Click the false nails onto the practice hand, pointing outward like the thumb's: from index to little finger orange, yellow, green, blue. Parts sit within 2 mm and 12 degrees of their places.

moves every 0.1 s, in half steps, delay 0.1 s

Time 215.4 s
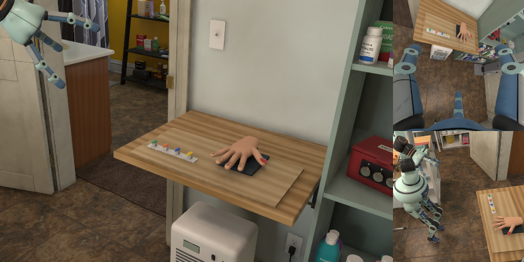C524 R431545461565562544561493421142t500418647i571541647m429541647e310491461

hold
B504499500
B514495500
B528490500
B541486500
B550484500
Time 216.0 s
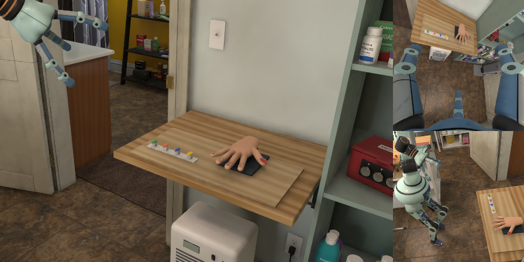C524 R439545463565562544560493421142t500418647i571541647m429541647e316492463

B555482500
B556482500
B552483500
B545485500
B534488500
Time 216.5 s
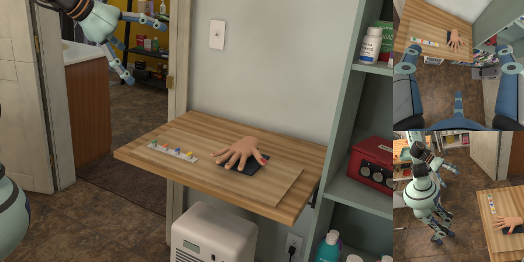C524 R469545473565562544561493421142t500418647i571541647m429541647e345491472

B521493500
hold
hold
hold
hold
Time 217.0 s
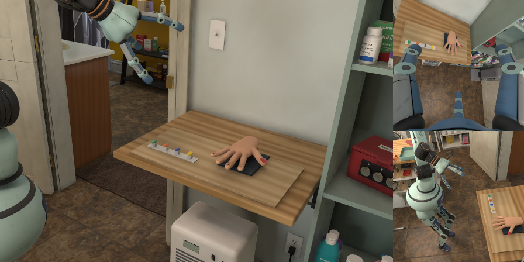C524 R476545476565562544561493421142t500418647i571541647m429541647e355491476

hold
hold
hold
R497500501t500501500i499500500m501500500
R500506509t500512500i490494500m510494500
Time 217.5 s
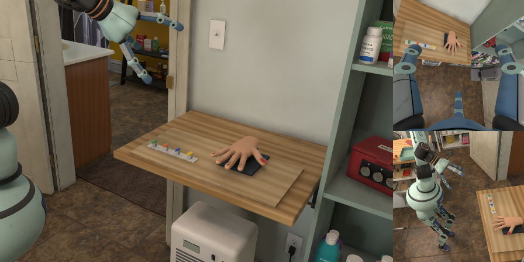C524 R476545476565562544561493421142t500418647i571541647m429541647e355491476

R501514519501500503500
R499524534501500507500t500510499i491495499m509495499
R500536546500500512500t500507499i491495499m509495499
R500552557501500514500t500506500i490495500m510494500
R501564564502500517500t500505500i490494500m510494500
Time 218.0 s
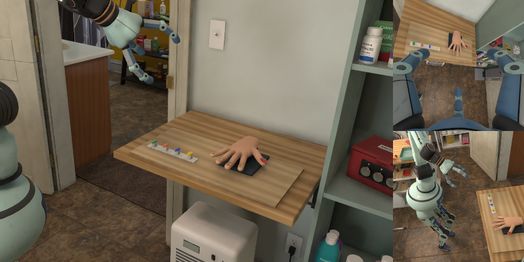C524 R476552484561566544561498421115t500434646i556532646m444532646e355491471

R500570566501498519500t500506500i489494500m511494500
R498574565503498520500t500507500i490494500m510494500
R497578563502500522500t500508500i490494500m510494500
R499578559502500522500t500509500i496497500m504497500
R500580557502500522500t500509500i496498500m504498500
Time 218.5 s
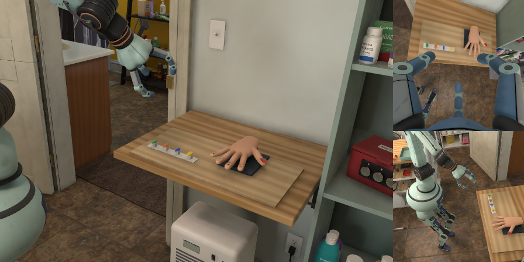C524 R476572502547576545560510421084t500444646i541524647m459524647e367488463

R499582555502500522500t500509500i498499500
R499582555502500522500t500501500
R499582552502500522500t500508499i487493498m513493498
R498584549502500522500t500503500i499499500m501500500
R501584547502500522500t500510499i491495498m509495498
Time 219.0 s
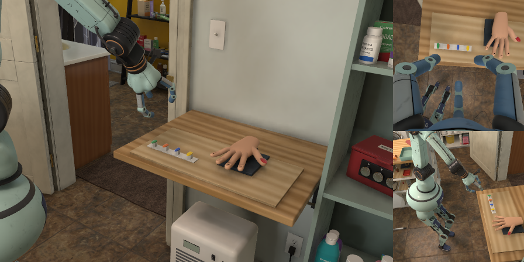C524 R475595517530583546556523421065t500455646i533520646m467519646e390488467

R501584544502500522500t500500501i506503501m494503501
R500580541502500522500
R501570535501500519500
R501562528500500516500t500498500
R500550521501500514500
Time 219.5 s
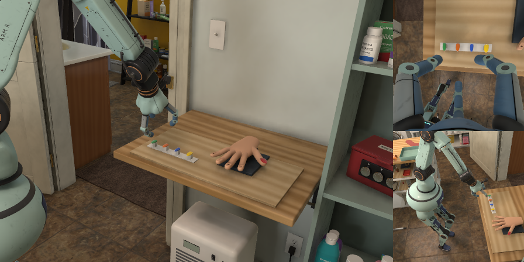C524 R475617528514588546551534421071t500457647i538522647m462522647e413496477

R500540516500502512500
R499526511501502507500
R499516506500500504500
R499508502
hold
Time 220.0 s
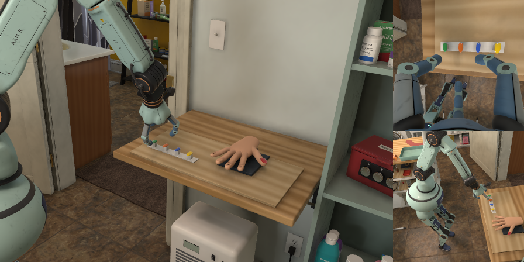C524 R475625531506588546547538421073t500456647i538522647m462522647e422502482

hold
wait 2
R503502506495500502500t500512500i489494500m511494500
R506508515487500502500
R509516528477500503500t500513500i489494500m511494500
R512522536470500504500t500513500i489494500m511493500
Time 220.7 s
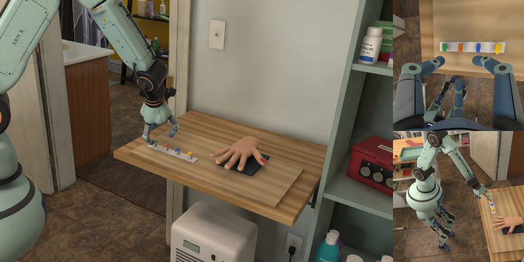C524 R475626533506590542547535419056t500464647i531518647m469518647e423503483

R515528538469500503500t500504498i495497498m505497498
R515530536468500505500t500515495i481489492m519489492
R511528529466500504500t500504499i495497498m505497498
R509522521467500502500t500514495i484491493m516491493
R506516515474500502500t500497503i505503504m495503504
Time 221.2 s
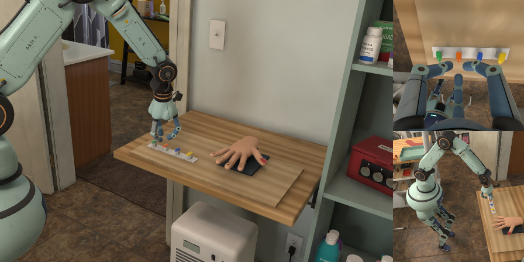C524 R479633541501599514546512412019t500481644i514508643m486508643e428511496

R504510509484500500500t500505499i494496498m506496498
R503506504493500501500t500493504i508505505m491505505
hold
Rt500495502i507504503m493504503
hold
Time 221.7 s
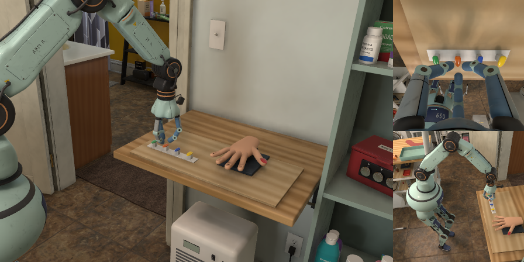C524 R480636543500600501546501411022t500480646i516509646m484509646e430516502

hold
hold
R500506500
R500514500498500499500
R497520501
R497520501
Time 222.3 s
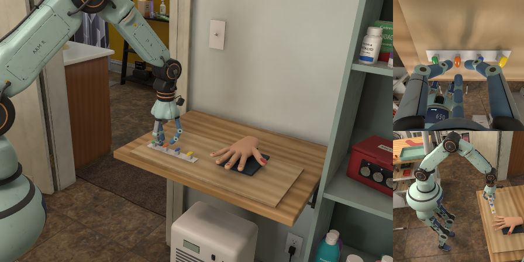C524 R480638543500600500546500411028t500478647i519511646m481511646e431517502

R500516500
R500512500
R500508500
hold
R500502500
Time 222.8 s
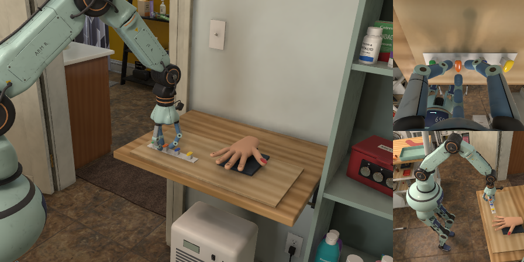C524 R479642543500600500546500411028t500478647i519511646m481511646e432519503

Rt500505500i496498500m504498500
hold
Rt500505500i496497500m504498500
Rt500505500i496497500m504498500
Rt500505500i496497500m504498500
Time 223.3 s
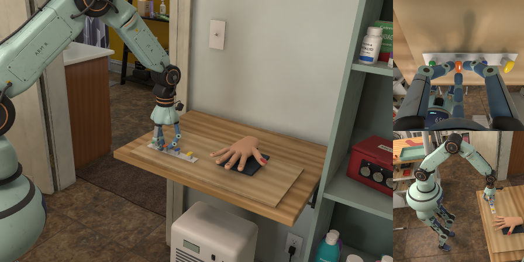C524 R479642543500600500546500411018t500484647i515509647m485509647e432519504

Rt500501500i496498500m504498500
Ri500500499m502499500
Rt500504498i496498498m503498498
hold
hold
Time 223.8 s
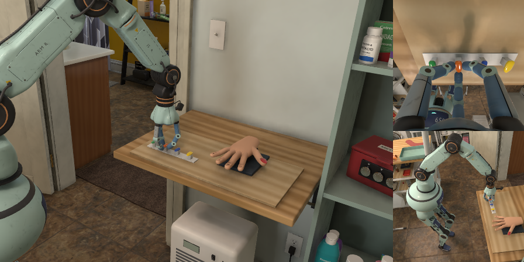C524 R479642543500600500546500411014t500485647i514508647m487507647e432519504

R499498502500504500500m502499499
R497496501500508500500i497497499
R498494499500506500500
R500488500
R503478499501500498500
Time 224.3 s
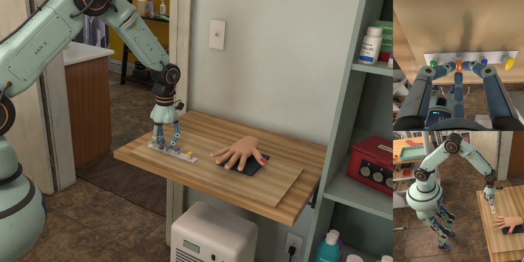C524 R479641544500600500543500410014t500486647i514508647m487507646e432519503

R507470495500500496500
R519460483502498485500
R532456472502498476500
R547458460500496470500
R561464452498494467500
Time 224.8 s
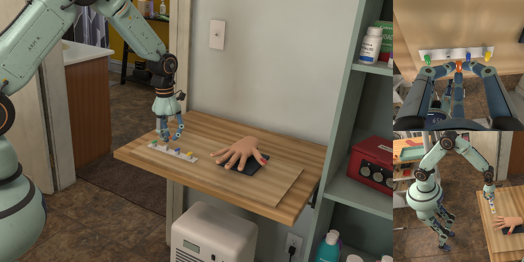C524 R485631539514599501543495410014t500486647i514508647m487507646e427512499

R565474449496492466500
R569482447493492464500
R570488445490494465500
R570490445488494468500
R571494446487494479500
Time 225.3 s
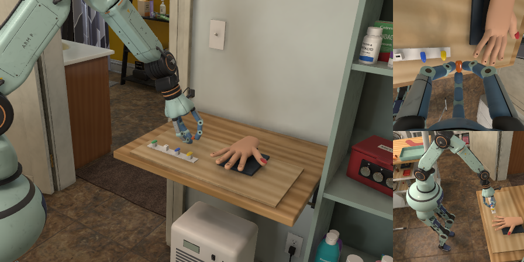C524 R504625524544590498545476414014t500486647i514508647m487507646e425508492

R574498445487494490500
R576502442490496506500
R576502442492496518500
R571506446493494528500
R567510450498492533500
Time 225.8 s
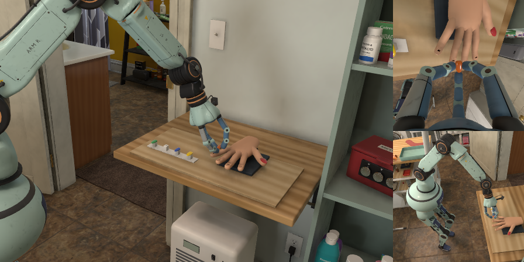C524 R524625508541591491550470419014t500486647i514508647m487507646e435513488

R557512459502492533500
R549512465505492532500
R541512472507494533500
R532514476509496533500
R520512484507496524500
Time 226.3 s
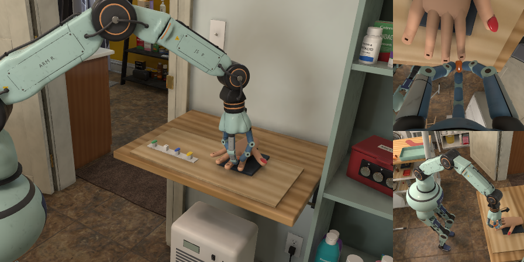C524 R537628499511599496562491422014t500486647i514508647m487507646e452529482

R512508491505498516500
R504504497
R500502500502500501500
R500500500
hold
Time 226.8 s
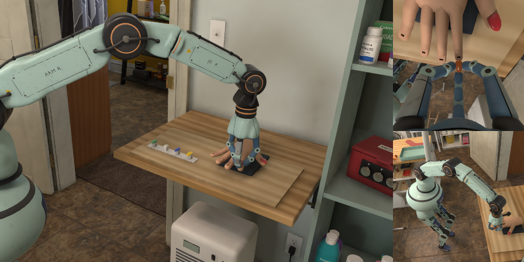C524 R539629497500600500564500423014t500486647i514508647m487507646e459539480

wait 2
R502502501
R503506504500498500500
R502510505499496502500
R501510507
R502506505500498500500
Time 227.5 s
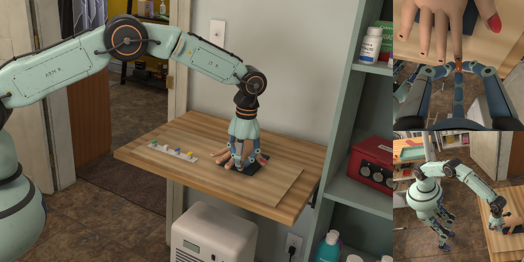C524 R539631498500600500565500424014t500486647i514508647m487507646e460541480

R503506504t500503499i496497498m501500500
R502506501
R500506500
R498504499
R500504500
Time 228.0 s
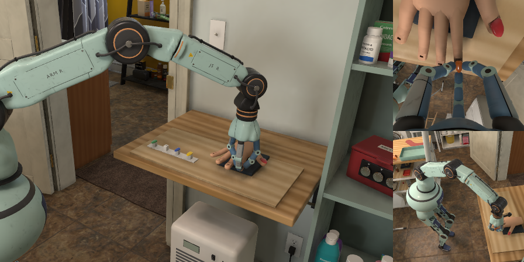C524 R540632498500600500565500424014t500486647i513508647m487508647e460542480

R500504500
R500506500
R500506500
hold
hold
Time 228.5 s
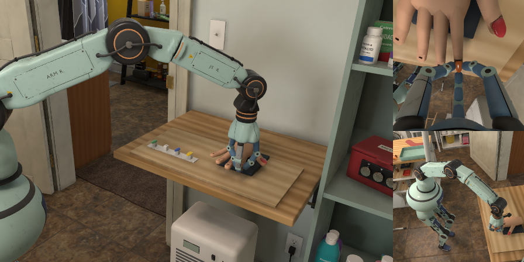C524 R540633499500600500565500424014t500486647i513508647m487508647e460542480

Ri497497498m502499499
Rt500501499i499499499m501500499
Rt500499500i501500500m499500500
Rt500497500i502501500m497502500
Rt500496500i504502500m495503500
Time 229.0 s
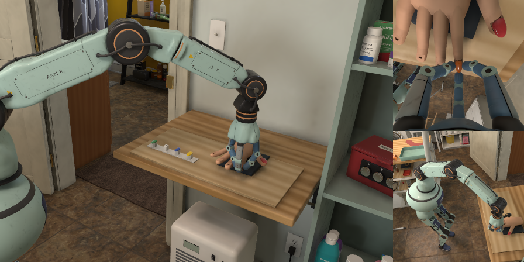C524 R540633498500600500565500424016t500484647i514508647m487508647e460542480

Rt500494500i504503500
Rt500496500i503501500m497501500
hold
Rt500499499i501500499m498501500
R500498500501500498500m499501500
R500492500505498498500i501501500
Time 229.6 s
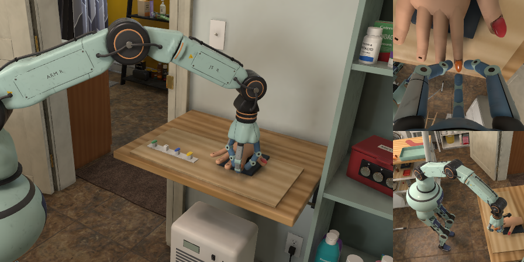C524 R540634498500600500565500424026t500479647i518510647m482511647e460542480

R502484505514498496500
R503480511523498492500
R505482516528498491500
R508488523533498491500
R509494521531498490500
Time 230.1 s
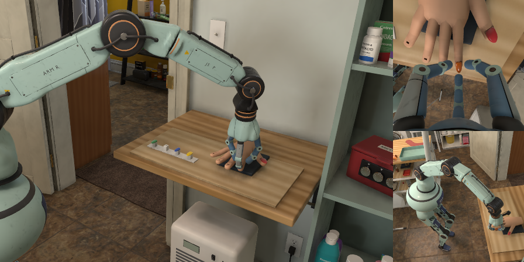C524 R540630501505599515567508426028t500478646i519511647m481511647e458537477

R507498513527498492500
R502506505519498495500
R499514497
R498516495
R498520495m497501501
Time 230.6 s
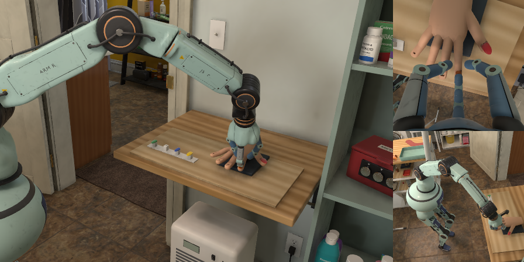C524 R542630504511593534569518430026t500478646i519511647m483510645e458534473

R498522495m495503503
R497522496m493505505
Rm489507506
Rm486509508
Rm484510508
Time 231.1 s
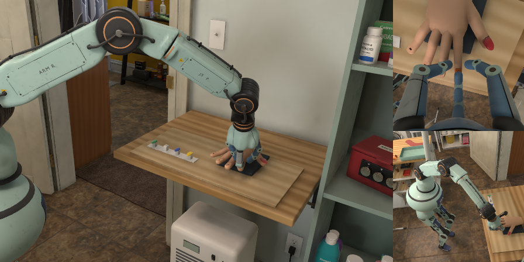C524 R541632503511593534569517430021t500478646i519511647m490506641e458535473

Rm482511509
Rm480512509
R501508503m478513510
R501500503m476514510
R495490504504502497500m475515509
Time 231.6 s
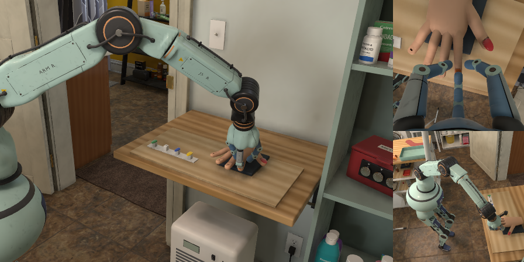C524 R541631503511593534569517430023t500478646i519511647m488507644e458535473

R484482507508502493500m476515507
R468478516513504489500m478512505
R448476531519508486500
R433480543518510492500m497500500
R424486547511510501500m513492496
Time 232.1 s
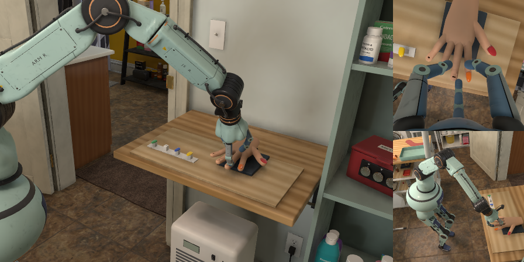C524 R533625508521587544567520429042t500478646i519511647m463521652e451524473

R421494552500510512500m516490495
R420502556487510520500m513492496
R424510554478508522500
R429518550474510522500
R439526544470512520500
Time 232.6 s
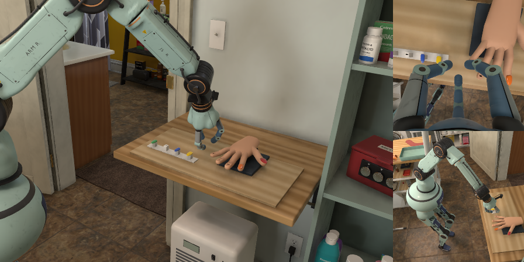C524 R512626523513593535557522421029t500478646i519511647m480511647e440514480

R452532537468512516500
R467534527469510515500
R476532519468510512500
R487526511475508509500
R492518507481506505500
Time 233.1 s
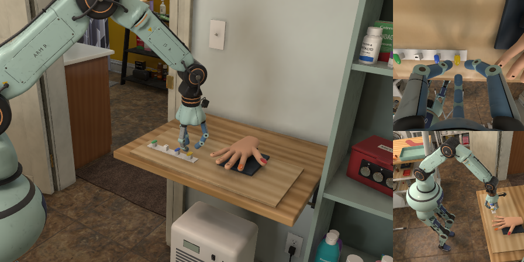C524 R501634530502600506547505412028t500478646i519511647m481511647e439519493

R496510503489504503500
hold
hold
hold
hold
R500508500500498500500
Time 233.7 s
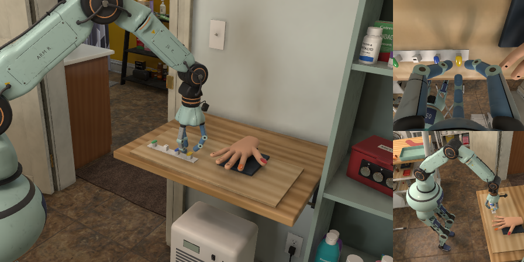C524 R500636530500600500544500410028t500478646i519511647m481511647e440522496

R500516500
R500520500500498500500
R500518500
R500516500500498500500
R501512498
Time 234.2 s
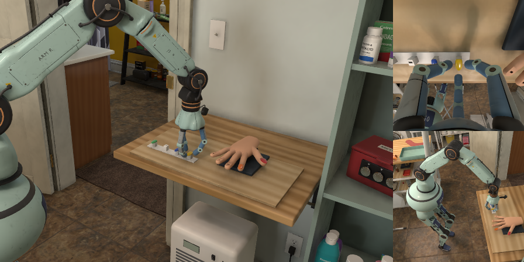C524 R500640530500600500546500411028t500478646i519511647m481511647e442524497

R501508498
R500506500
hold
hold
Rt500504501i496497500m505497500
hold
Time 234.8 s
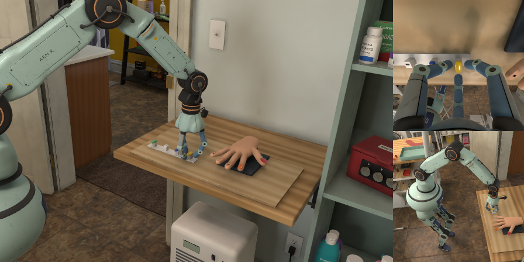C524 R500642530500600500546500411028t500478646i519511647m481511647e442525497

Rt500505500i495497500m505497500
Rt500506500i495497500m505497500
Rt500506500i495497500m505497500
Rt500501499i498499499m502499499
Rt500502498i496498497m504498497
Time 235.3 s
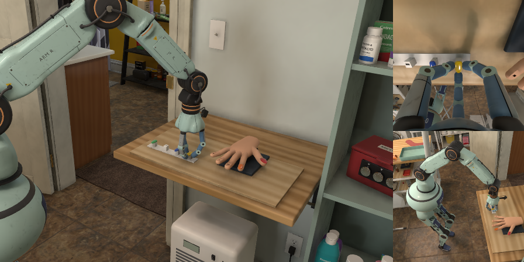C524 R500642530500600500546500411016t500484648i514508648m487508648e442525497

hold
hold
Rt500503499i497498499m503499499
hold
hold
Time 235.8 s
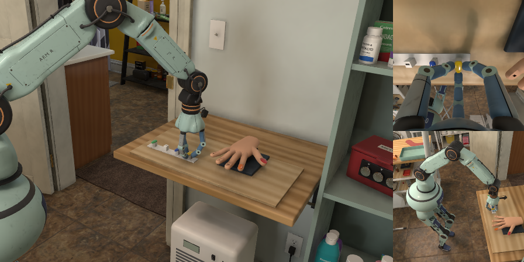C524 R500642530500600500546500411015t500484647i514508647m487507646e442525497

hold
R500498500
R500494500
R500490500
R500488500
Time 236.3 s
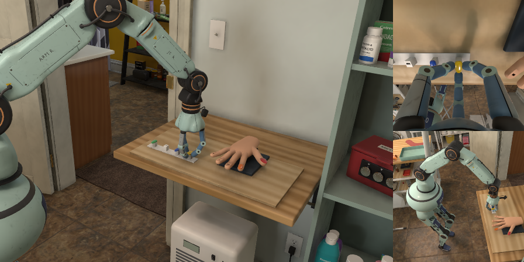C524 R500641530500600500546500411015t500484647i514508647m487508647e442525497

R502484501501500498500
R504476497500500491500
R506468494500500484500
R510460487498498476500
R516458479497498469500
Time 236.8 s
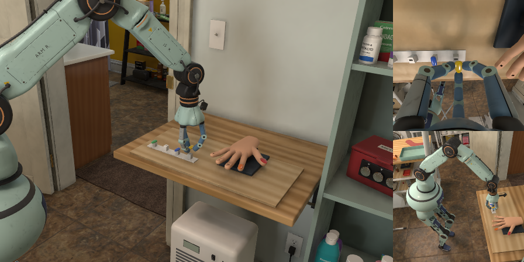C524 R502635529509600500546496411015t500484647i514508647m487508647e439520496

R526460469497498464500
R535466462495500463500
R540474458493500464500
R543482455492498466500
R544488454491498472500
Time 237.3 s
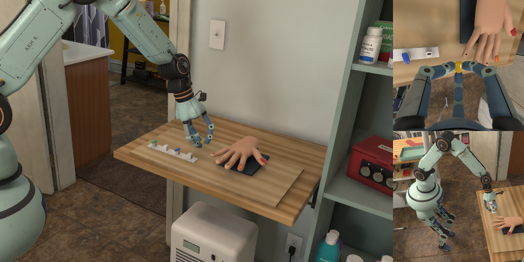C524 R511625519540591496543477413015t500484647i514508647m487508647e430510491

R544494454491500483500
R545500456494500499500i497497498m502498499
R544504458496500511500
R539506460498502524500
R535510467501500531500
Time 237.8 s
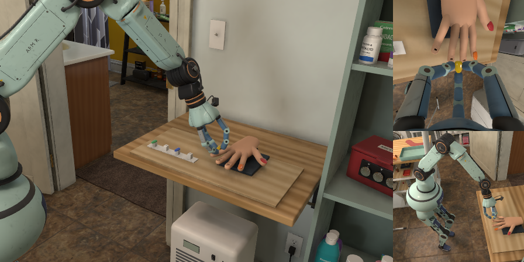C524 R523624507544590491542471414015t500484647i514508647m487507647e434512487

R529512473506498535500
R523512479507500536500
R520512484509500537500
R516514488508498534500
R509512491508498527500
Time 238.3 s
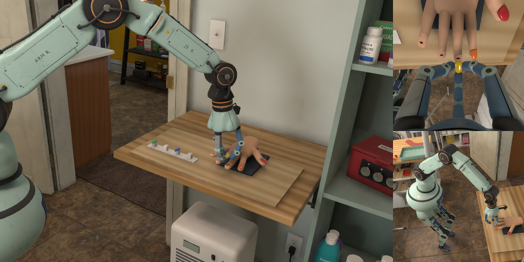C524 R529628501512599497549491414015t500484647i514508647m487507647e447523483

R505506496505500519500
R501502498
R500502500
R500500500500500500500
hold
hold
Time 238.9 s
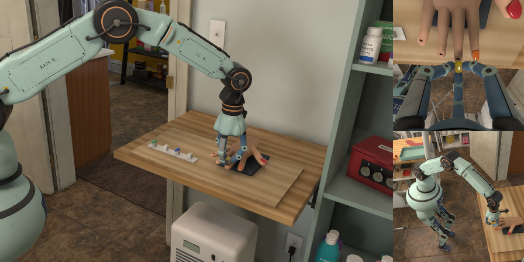C524 R530629500500600500551500414015t500484647i514508647m487507647e453531481

R500502500
R501506503
R501510503
R501512503
R499510502
R499508502
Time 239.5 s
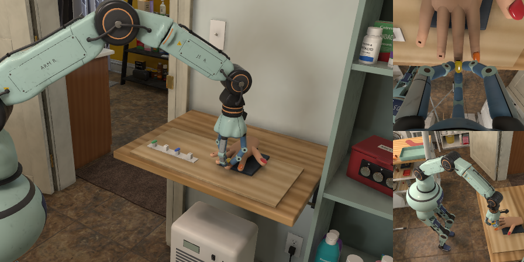C524 R530631501500600500551500414015t500484647i514508647m487507647e454532482

R500506500
R500506500
R500506500
R500506500
R500504500
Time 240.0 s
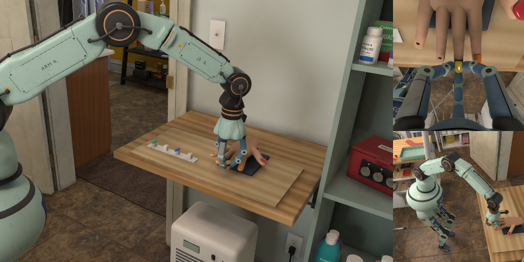C524 R530633501500600500551500414015t500484647i514508647m487507647e454532482

R500504500
R500504500
hold
hold
Ri498498499m501499499
Rt500501500i499499500m501500500
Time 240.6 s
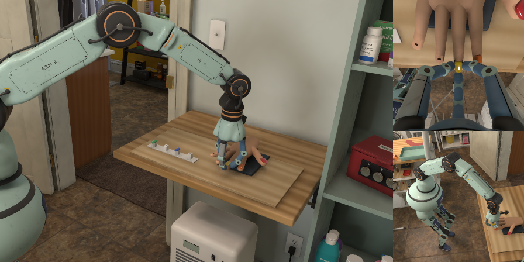C524 R530634501500600500551500414015t500484647i514508647m487507647e455533482

Rt500499500i501500500m499500500
Rt500497500i503501500m497501500
Rt500495500i504502500m496502500
hold
Rt500498500i501501500
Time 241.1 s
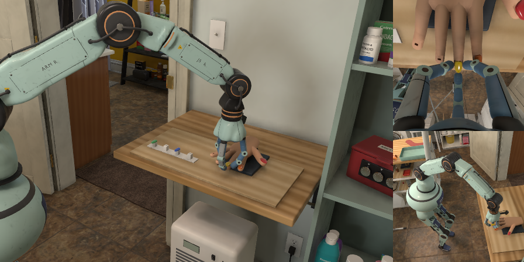C524 R530634501500600500551500414023t500480647i517509647m484509647e455533482

Rm499501500
Rt500499500i501501500m498502500
R500496500504500497500
R500490500506500497500
R503482504513500493500
R506480510522500489500
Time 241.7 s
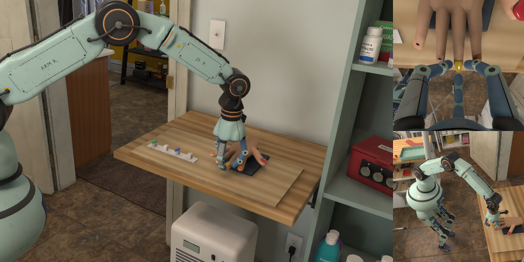C524 R530633501502600502551501414028t500478647i519511647m481511647e454531481

R509482517527500485500
R511488522529500484500
R510496519528500486500
R508502511523500488500
R503508502514500492500
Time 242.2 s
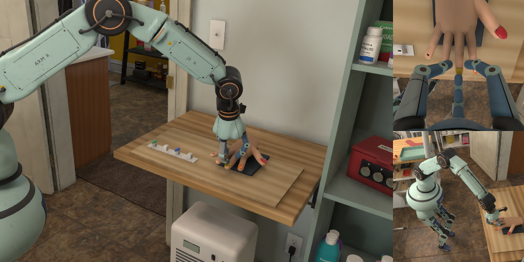C524 R532629506514596525552515416028t500478647i519511647m481511647e451525477

R498514495
R497518494
R496522495
R497522496m495503503
R498522499m492505505
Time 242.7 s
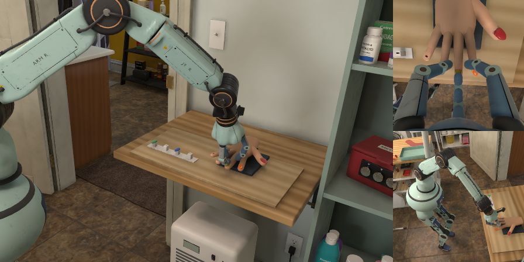C524 R532631505518593531552517416023t500478647i519511647m487507643e451525475

Rm489507506
R501516503502500501500m486509508
Rm484510508
Rm482512509
Rm481513509
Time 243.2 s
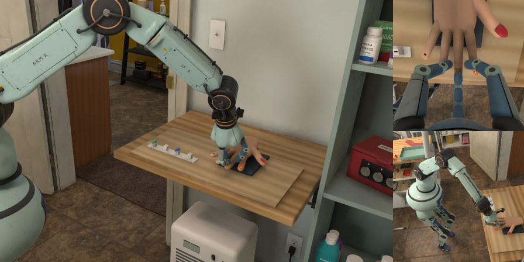C524 R532632504518593531552518417021t500478647i519511647m489505642e451525475

R500506504m479514509
R500496504m477515509
R492488507505500498500m476515509
R477482512511500497500m478514507
R456480526519500495500m481511505
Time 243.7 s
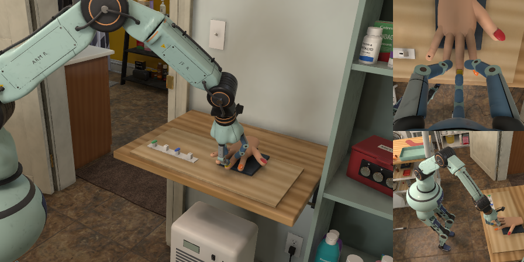C524 R531629506519592534552519417030t500478647i519511647m479514648e449523475

R441482540524498495500m487506502
R429482550523498499500m506495498
R421486555519498504500m514490496
R418490557512498507500m514490496
R417496559506496510500m509494497
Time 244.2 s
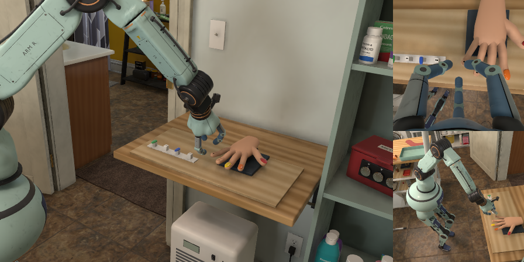C524 R513624519520584550553533422033t500478647i519511647m475515649e440513476

R419500560500496512500
R419502558495498513500m502499499
R419506558485498515500
R419510560475498516500
R421516559470498513500
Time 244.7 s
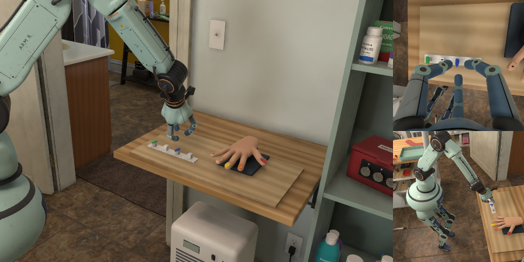C524 R490625535509589545551534421028t500478647i519511647m481511647e430507483

R428520556468498512500
R436524549469500510500
R445526541468500508500
R459528532468500505500
R473528524469502501500
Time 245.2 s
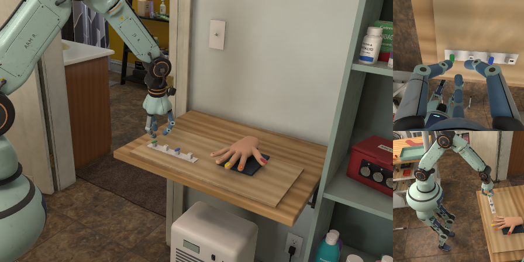C524 R472631548501599517549514414028t500478647i519511647m481511647e425509496

R482522515475502500500
R491516509484500500500
R496508503491500500500
hold
hold
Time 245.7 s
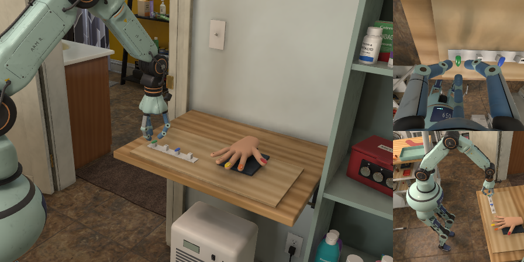C524 R469636550500600500549500413028t500478647i519511647m481511647e425514505

hold
hold
R500508500
R498518499500502500500
R498520499500504500500
R500520500502504501500
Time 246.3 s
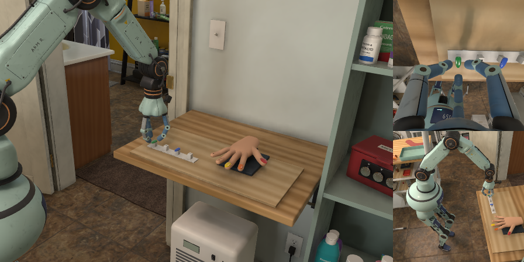C524 R469638550500600500548500412028t500478647i519511647m481511647e426515505

R498518499
R498514499
R500508500
R500504500
R500502500
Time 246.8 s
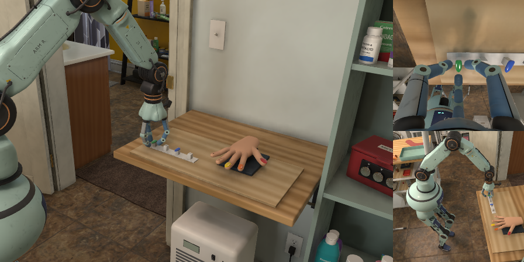C524 R468642550500600501547501411028t500478647i519511647m481511647e427517507

Rt500506500i495497500m505497500
hold
Rt500506500i495497500m505497500
Rt500506500i495497500m505497500
Rt500506500i495497500m505497500
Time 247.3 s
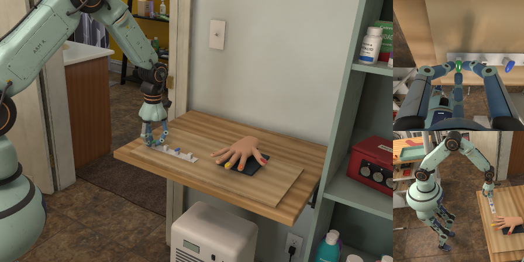C524 R468642550500600501547501411016t500484647i514508647m486508647e427517507

Rt500501499i499499499m505497499
Rt500504498i496497498m503499499
Rt500505498i495496497m504498498
Rm503498498
hold
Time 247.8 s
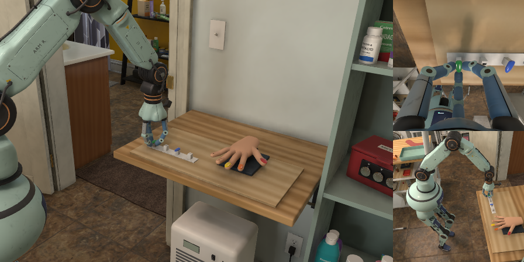C524 R468642550500600501547501411012t500486647i513508647m489507647e427517507

hold
R500498500500502500500
hold
R500494500
R500488500
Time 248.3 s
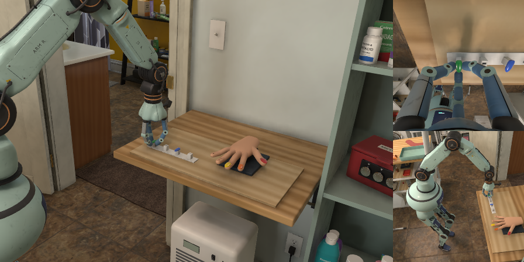C524 R468642550500600501546501411012t500487648i513508647m488507647e427517506

R500480500498500499500
R504472497500502496500
R513462489501502487500
R526456478498502476500
R539458467497502469500
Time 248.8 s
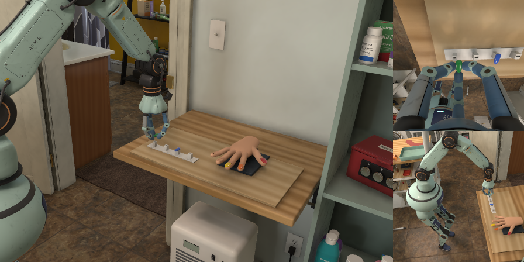C524 R471634548507600500545497411012t500487648i513508647m488507647e424513504

R550462459494504465500
R559470452493504464500
R565478449491506463500
R566484447488506464500
R565490449488506468500
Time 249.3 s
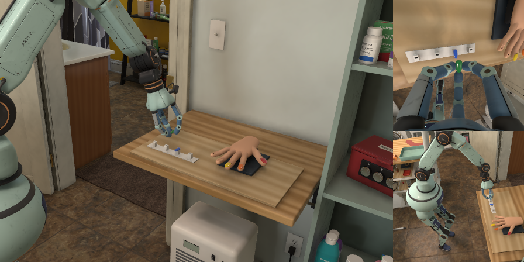C524 R487625536538592493537478410012t500487648i513508647m488507647e419506497

R568494448490508476500
R569498447491508488500
R570500445495506504500
R569504447499508518500
R565506449503508527500
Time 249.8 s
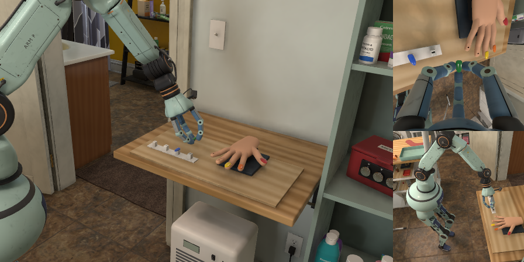C524 R505624521546588485529469409012t500487648i513508647m488507647e425509495

R560508453508506532500
R553510459514506533500
R544514467515506534500
R535514474515504534500
R527514481515502531500
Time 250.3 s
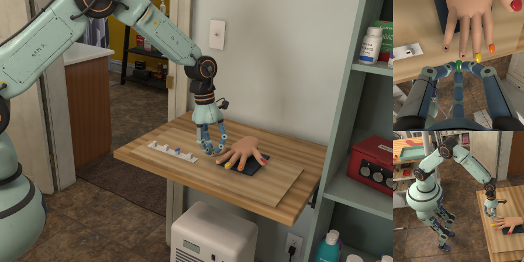C524 R519627510516598492530487405012t500487648i513508647m488507647e440518488

R518510487512502523500
R510508494509502517500
R504504497
hold
R500500500500500500500m502499499
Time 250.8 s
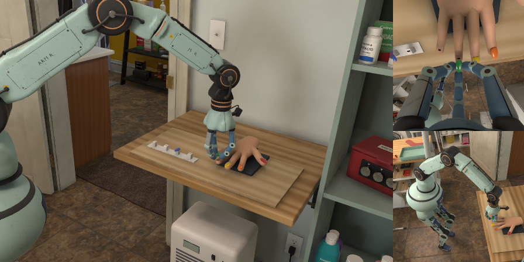C524 R522629508500600500530500405012t500487648i513508647m488507647e449526485

hold
hold
R500502500
R500506500503500499500
R500510500504500497500
R500510500
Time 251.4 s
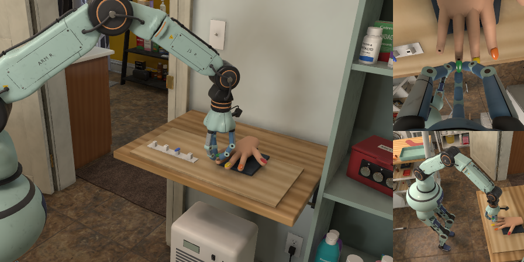C524 R522630508500600501530501405012t500487648i513508647m488507647e449527485

R502510501501498498500
R499508502501498498500
R500506500
R500506500
R500506500
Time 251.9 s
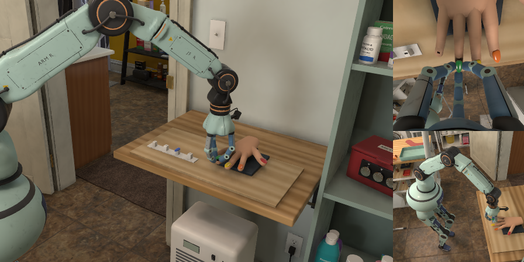C524 R522632508502600502531501405012t500487648i513508647m488507647e450527485

R500504500
R500504500
R500506500
hold
hold
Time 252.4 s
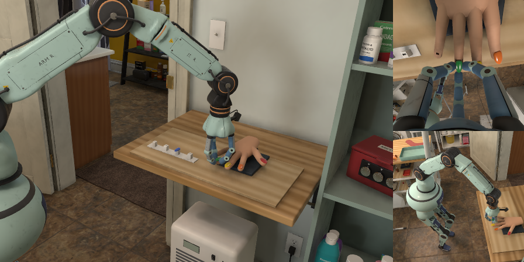C524 R522634508502600502530501405012t500487648i513508647m488507647e450527485

hold
Rt500503498i497496498m502499499
Rt500501500i499499500m501500500
Rt500499500i501501500m499501500
Rt500497500i503502500m497502500
Rt500495500i504502500m495502500
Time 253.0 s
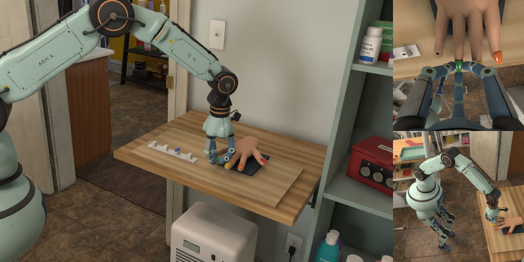C524 R522634508502600502530501405014t500486648i513509648m488507647e450527485

Rt500492499i506503499m494503500
Rt500495499i503501499m496502499
Rt500498499
Rt500499500i501500500m498501500
R500494500503500499500
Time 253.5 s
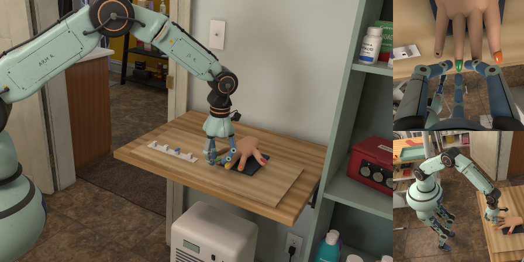C524 R522634508502600502530501405026t500479647i518511647m482510646e450528485

R500488500505500496500
R504482505511500488500
R510480510519500483500
R515482515521500482500
R517490519522500480500
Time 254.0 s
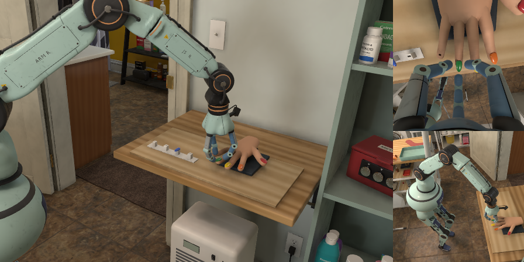C524 R523630509509599510531507405028t500478647i519511647m481511647e447523483

R515498518522500480500
R510500510519500483500
R502508501510500490500
R497514496
R496518495
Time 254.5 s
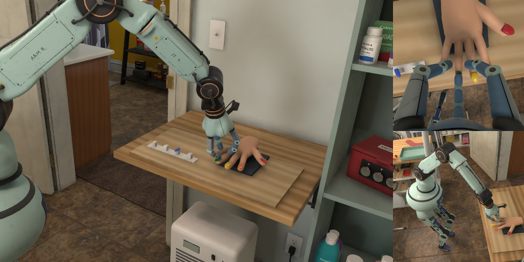C524 R527629513524593526533518407028t500478647i519511647m482511646e445519480

R496520495
R497522498m495503503
R498522499m492505505
Rm489507507
R501516503m487509508
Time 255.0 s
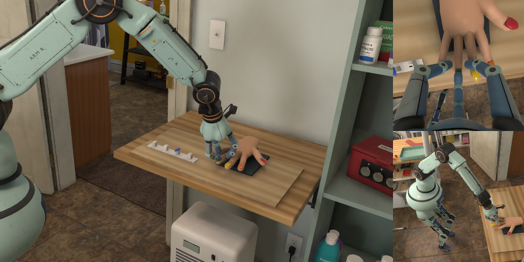C524 R526632511525593526533518407022t500478647i519511647m489506641e445520480

Rm484510509
Rm482512509
R503514504m481513509
R501506503m479514509
R500494504502500501500m477515510
R492484507506500497500m476515509
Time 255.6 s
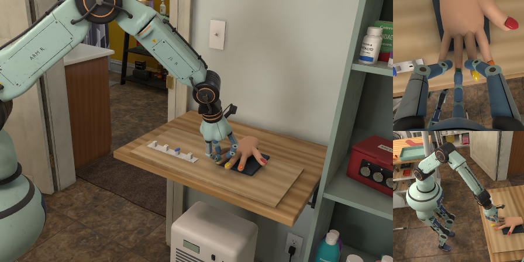C524 R526631511525593526533518407023t500478647i519511647m488507643e445519480

R477476512514498492500m477514507
R453474527519496490500
R436476540521494491500m489504501
R425482552510492499500m510493497
R418494557498490508500m515490495
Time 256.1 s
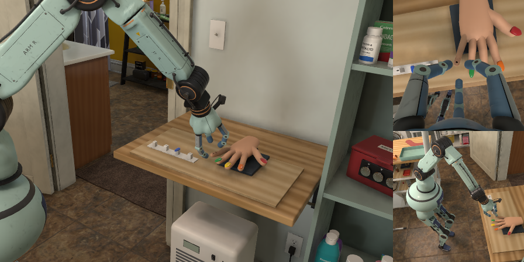C524 R517625517530587539536527411041t500478647i519511647m464522652e437511479

R419506558486490517500m514491495
R426516555474490522500m508495497
R434528548468490521500
R448534540467492518500
R466536529467494518500
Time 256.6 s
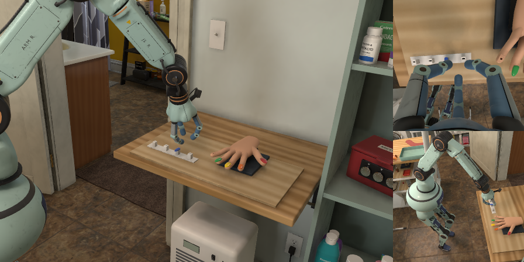C524 R496628532514595526541518411029t500478647i519511647m480511647e430509488

R479534518468494516500
R488526509474494513500
R493518505482496508500
R496510503491498504500
R500502500
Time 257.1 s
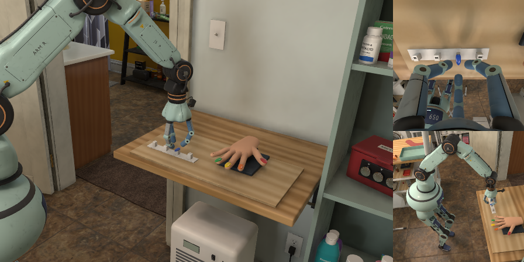C524 R489636536501600501545501411028t500478647i519511647m481511647e434518498

hold
hold
hold
R500508500
R502516501
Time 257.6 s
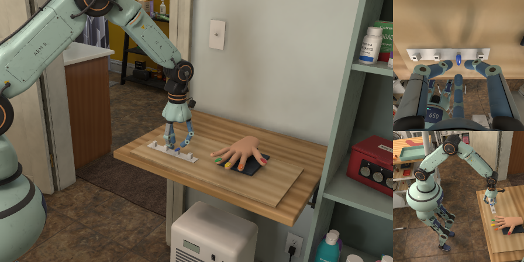C524 R489636536500600500545500411028t500478647i519511647m481511647e435518499

R502520501
R502518501500498500500
R500516500
R500514500
R500510500
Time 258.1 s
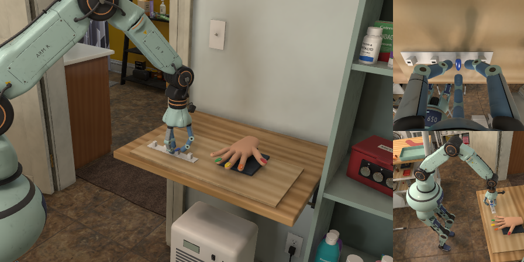C524 R490641537500600500546500411028t500478647i519511647m481511647e437521500

hold
R500502500
Rt500506500i495497500m505497500
hold
Rt500506500i495497500m505497500
Rt500506500i495497500m505497500
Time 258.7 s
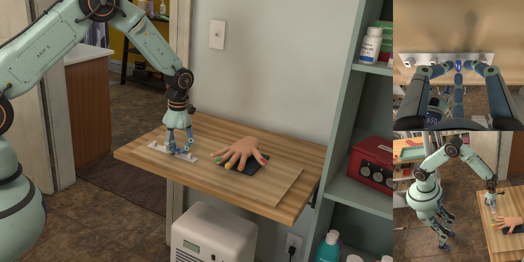C524 R490642537500600500546500411020t500482647i516509647m484509647e437521500

Rt500506500i495497500m505497500
Rt500504500i495497500m505497500
Rt500503498i497498498m503499498
Rt500503498i496497497m504498498
hold
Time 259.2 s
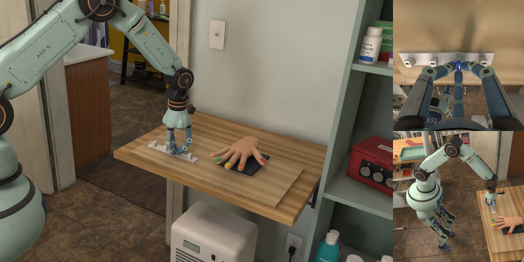C524 R490642537500600500546500411012t500487648i512508648m488507648e437521500

Rm503498498
hold
hold
R500498500500502500500
R500496500500506500500
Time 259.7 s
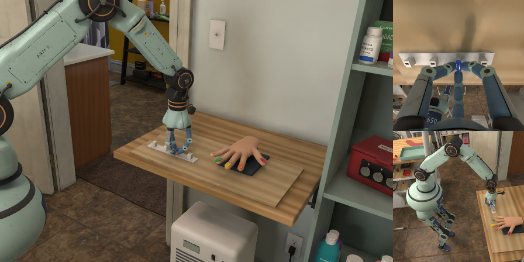C524 R490642537500600500546500411011t500487647i512507647m488506647e437521500

R500496500
R500494500
R500492500
R500488500
R501484498501500498500
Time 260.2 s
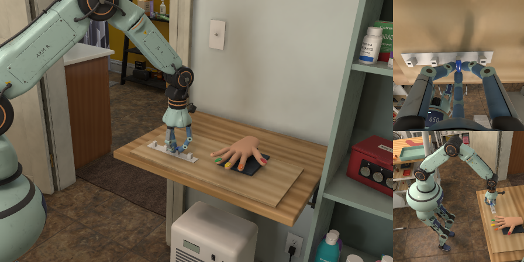C524 R490640537500600500543500410011t500487647i512507647m489506647e437521500

R501478498505502498500
R505472496515504494500
R509468491524506490500
R514462487528510486500
R521460482530512487500
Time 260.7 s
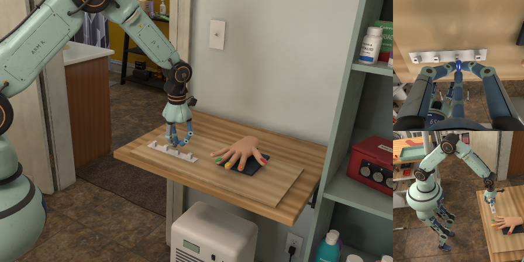C524 R491634536505599511541508409011t500487647i512507647m489506647e433515495

R530466475530514487500
R539472471531514485500
R542480471531514485500i497496498m502499499
R543486469527516488500
R544494470518516492500
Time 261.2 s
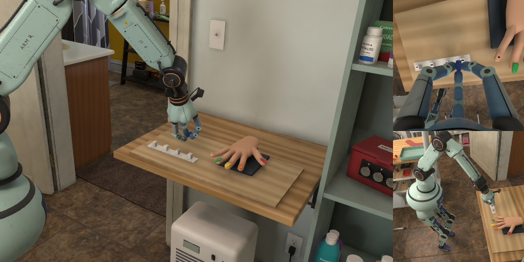C524 R500625530521591536532529410011t500487647i512507647m488506647e430508484

R542498473508516498500
R538502478496514507500
R536506481488514514500
R531508485480514519500
R527510485474516522500
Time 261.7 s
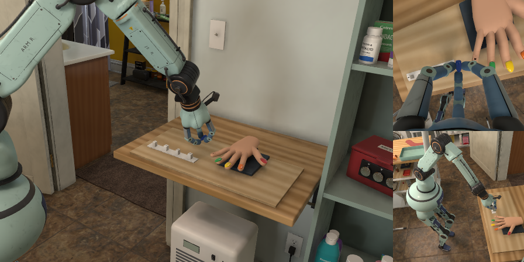C524 R511625523525590537518533407012t500487647i513507647m488506647e435510481

R523512488472516521500
R519512490472514521500
R515512494473512519500
R511510497474510518500
R507508499480508516500
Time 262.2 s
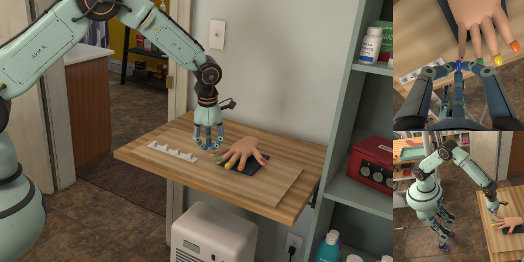C524 R516628519508599511501511401012t500487647i513507647m488506647e443520487

R504506500485504510500
R501504498493502505500
hold
R500498500
hold
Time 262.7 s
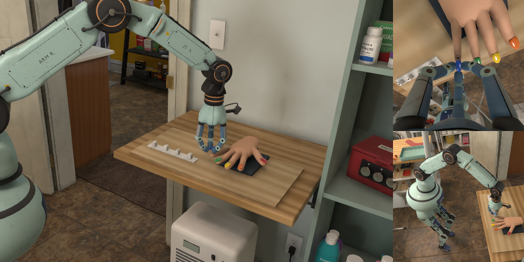C524 R517629518500600500496500400012t500487647i513507647m488506647e447526490

hold
hold
R500504500
R501508503501502498500
R501510503502502497500
R501510503502502497500
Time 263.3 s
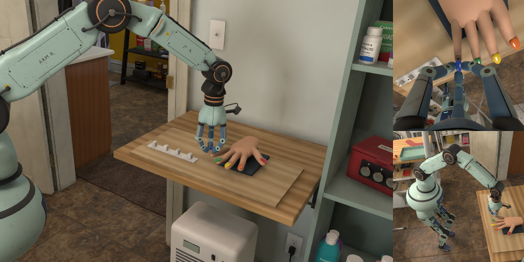C524 R517630519500600500495500400012t500487647i513507647m488506647e447526490

R500510500
R500508500
R500506500
R500506500
hold
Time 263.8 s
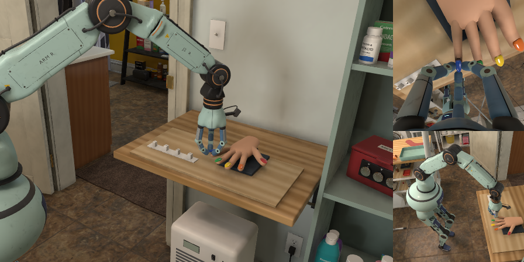C524 R518632519502600501495501400012t500487647i513507647m488506647e447527490

R500504500
R500506500
R500506500
R500504500
hold
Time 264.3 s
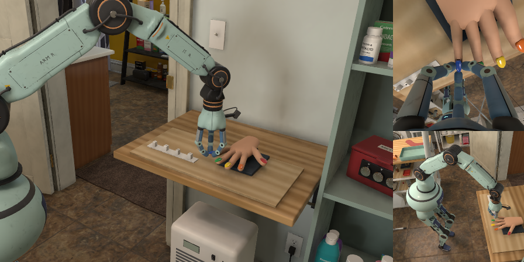C524 R518634519502600501495501400012t500487647i513507647m488506647e448527490

hold
Ri497498498m501499499
Rt500501500i499499500m501500500
Rt500499500i501500500m499500500
Rt500497500i503501500m497502500
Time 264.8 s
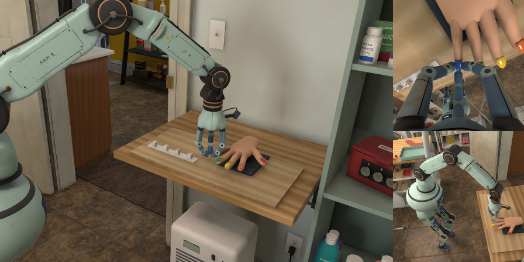C524 R518634519502600501495501400012t500486647i513507647m488507647e448527490

Rt500495500i504502500m496502500
Rt500493500i506503500m495503500
Rt500495499i504502499
Rt500498499i501501499
Rt500499500i501501500m498502500
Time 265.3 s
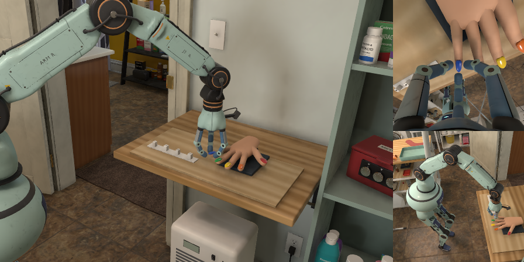C524 R518634519502600501495501400025t500479647i518510647m483509647e448527490

R500494500502500497500t500499500
R502488501504500493500
R505482503507498488500m499500500
R510480506511496481500
R517484510514494476500
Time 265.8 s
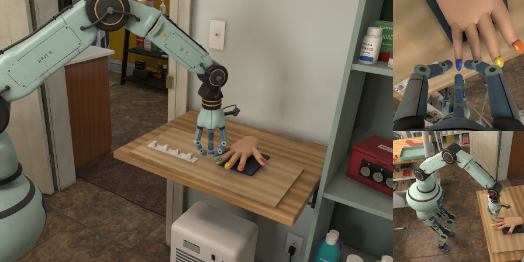C524 R518632519507600504495504400028t500478647i519511647m481511647e446524489

R523488513515494474500
R519494511515496474500
R512502507513496477500
R503508502508498486500
R498514499
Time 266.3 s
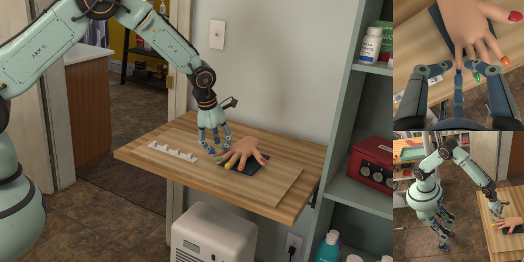C524 R524629522529594517502517401028t500478647i519511647m481511647e441518487

R495518497
R495522497
R497522498m495503503
R498522499
Rm490506506
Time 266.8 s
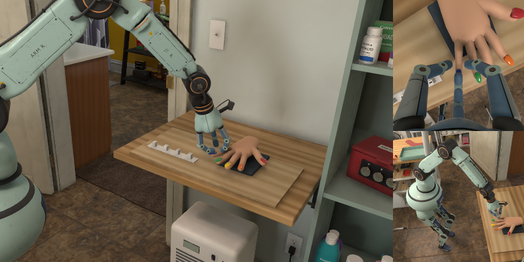C524 R522631521531593518503518402022t500478647i519511647m488507642e441518487

R502516501m487508508
Rm485509509
Rm483510509
Rt500495500i504502500m477514509
R502508501t500484500i514508500m463522506
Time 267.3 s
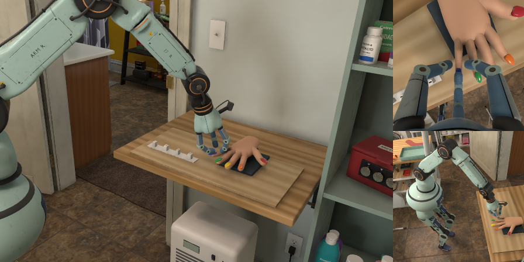C524 R522632521531593518503518402022t500478647i519511647m489506642e441518487

R502498501m459524505
R496480500m457525504
R490460497502500501500m461523501
R483440493507498499500m481511499
R471424486513498498500m512493500
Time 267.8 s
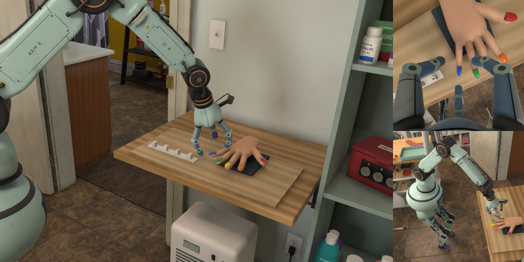C524 R521624521531593519503519402076t500462647i532519647m446531647e438515485

R459428479514498499500m521488500
R451438477516498500500m519489500
R449454476518498501500m510494499
R451468477517496498500
R459480479517496498500
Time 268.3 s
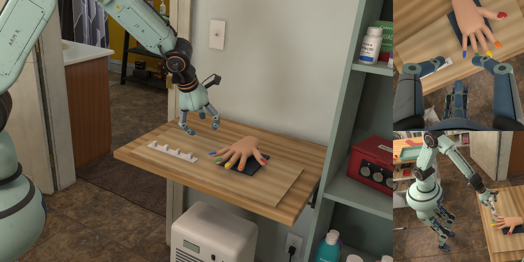C524 R509608516532588534506534406061t500462647i533519647m466520647e424501477

R465490485516498500500
R476498489511498501500
R486502492507498499500
R493502496
R498502499502500501500
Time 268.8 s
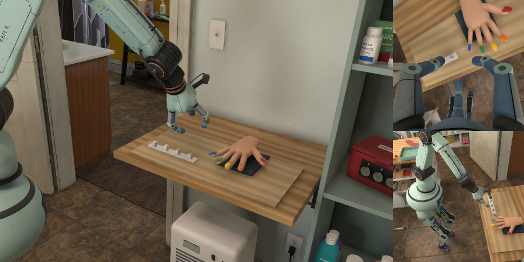C524 R502606512533584543508543410060t500462647i533519647m467519647e417497473

hold
hold
hold
hold
hold
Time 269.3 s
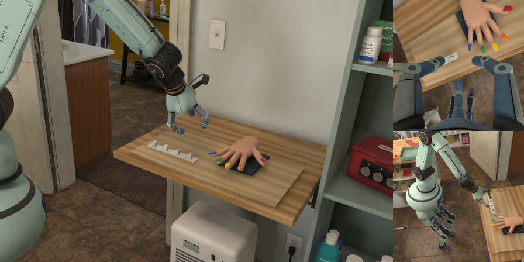C524 R502606512533584544508544410060t500462647i533519647m467519647e417497473

hold
hold
hold
hold
hold
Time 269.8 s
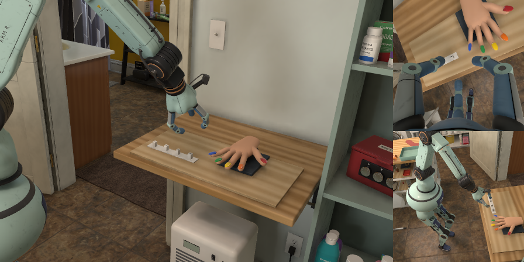C524 R502606512533584544508544410060t500462647i533519647m467519647e417497473

done
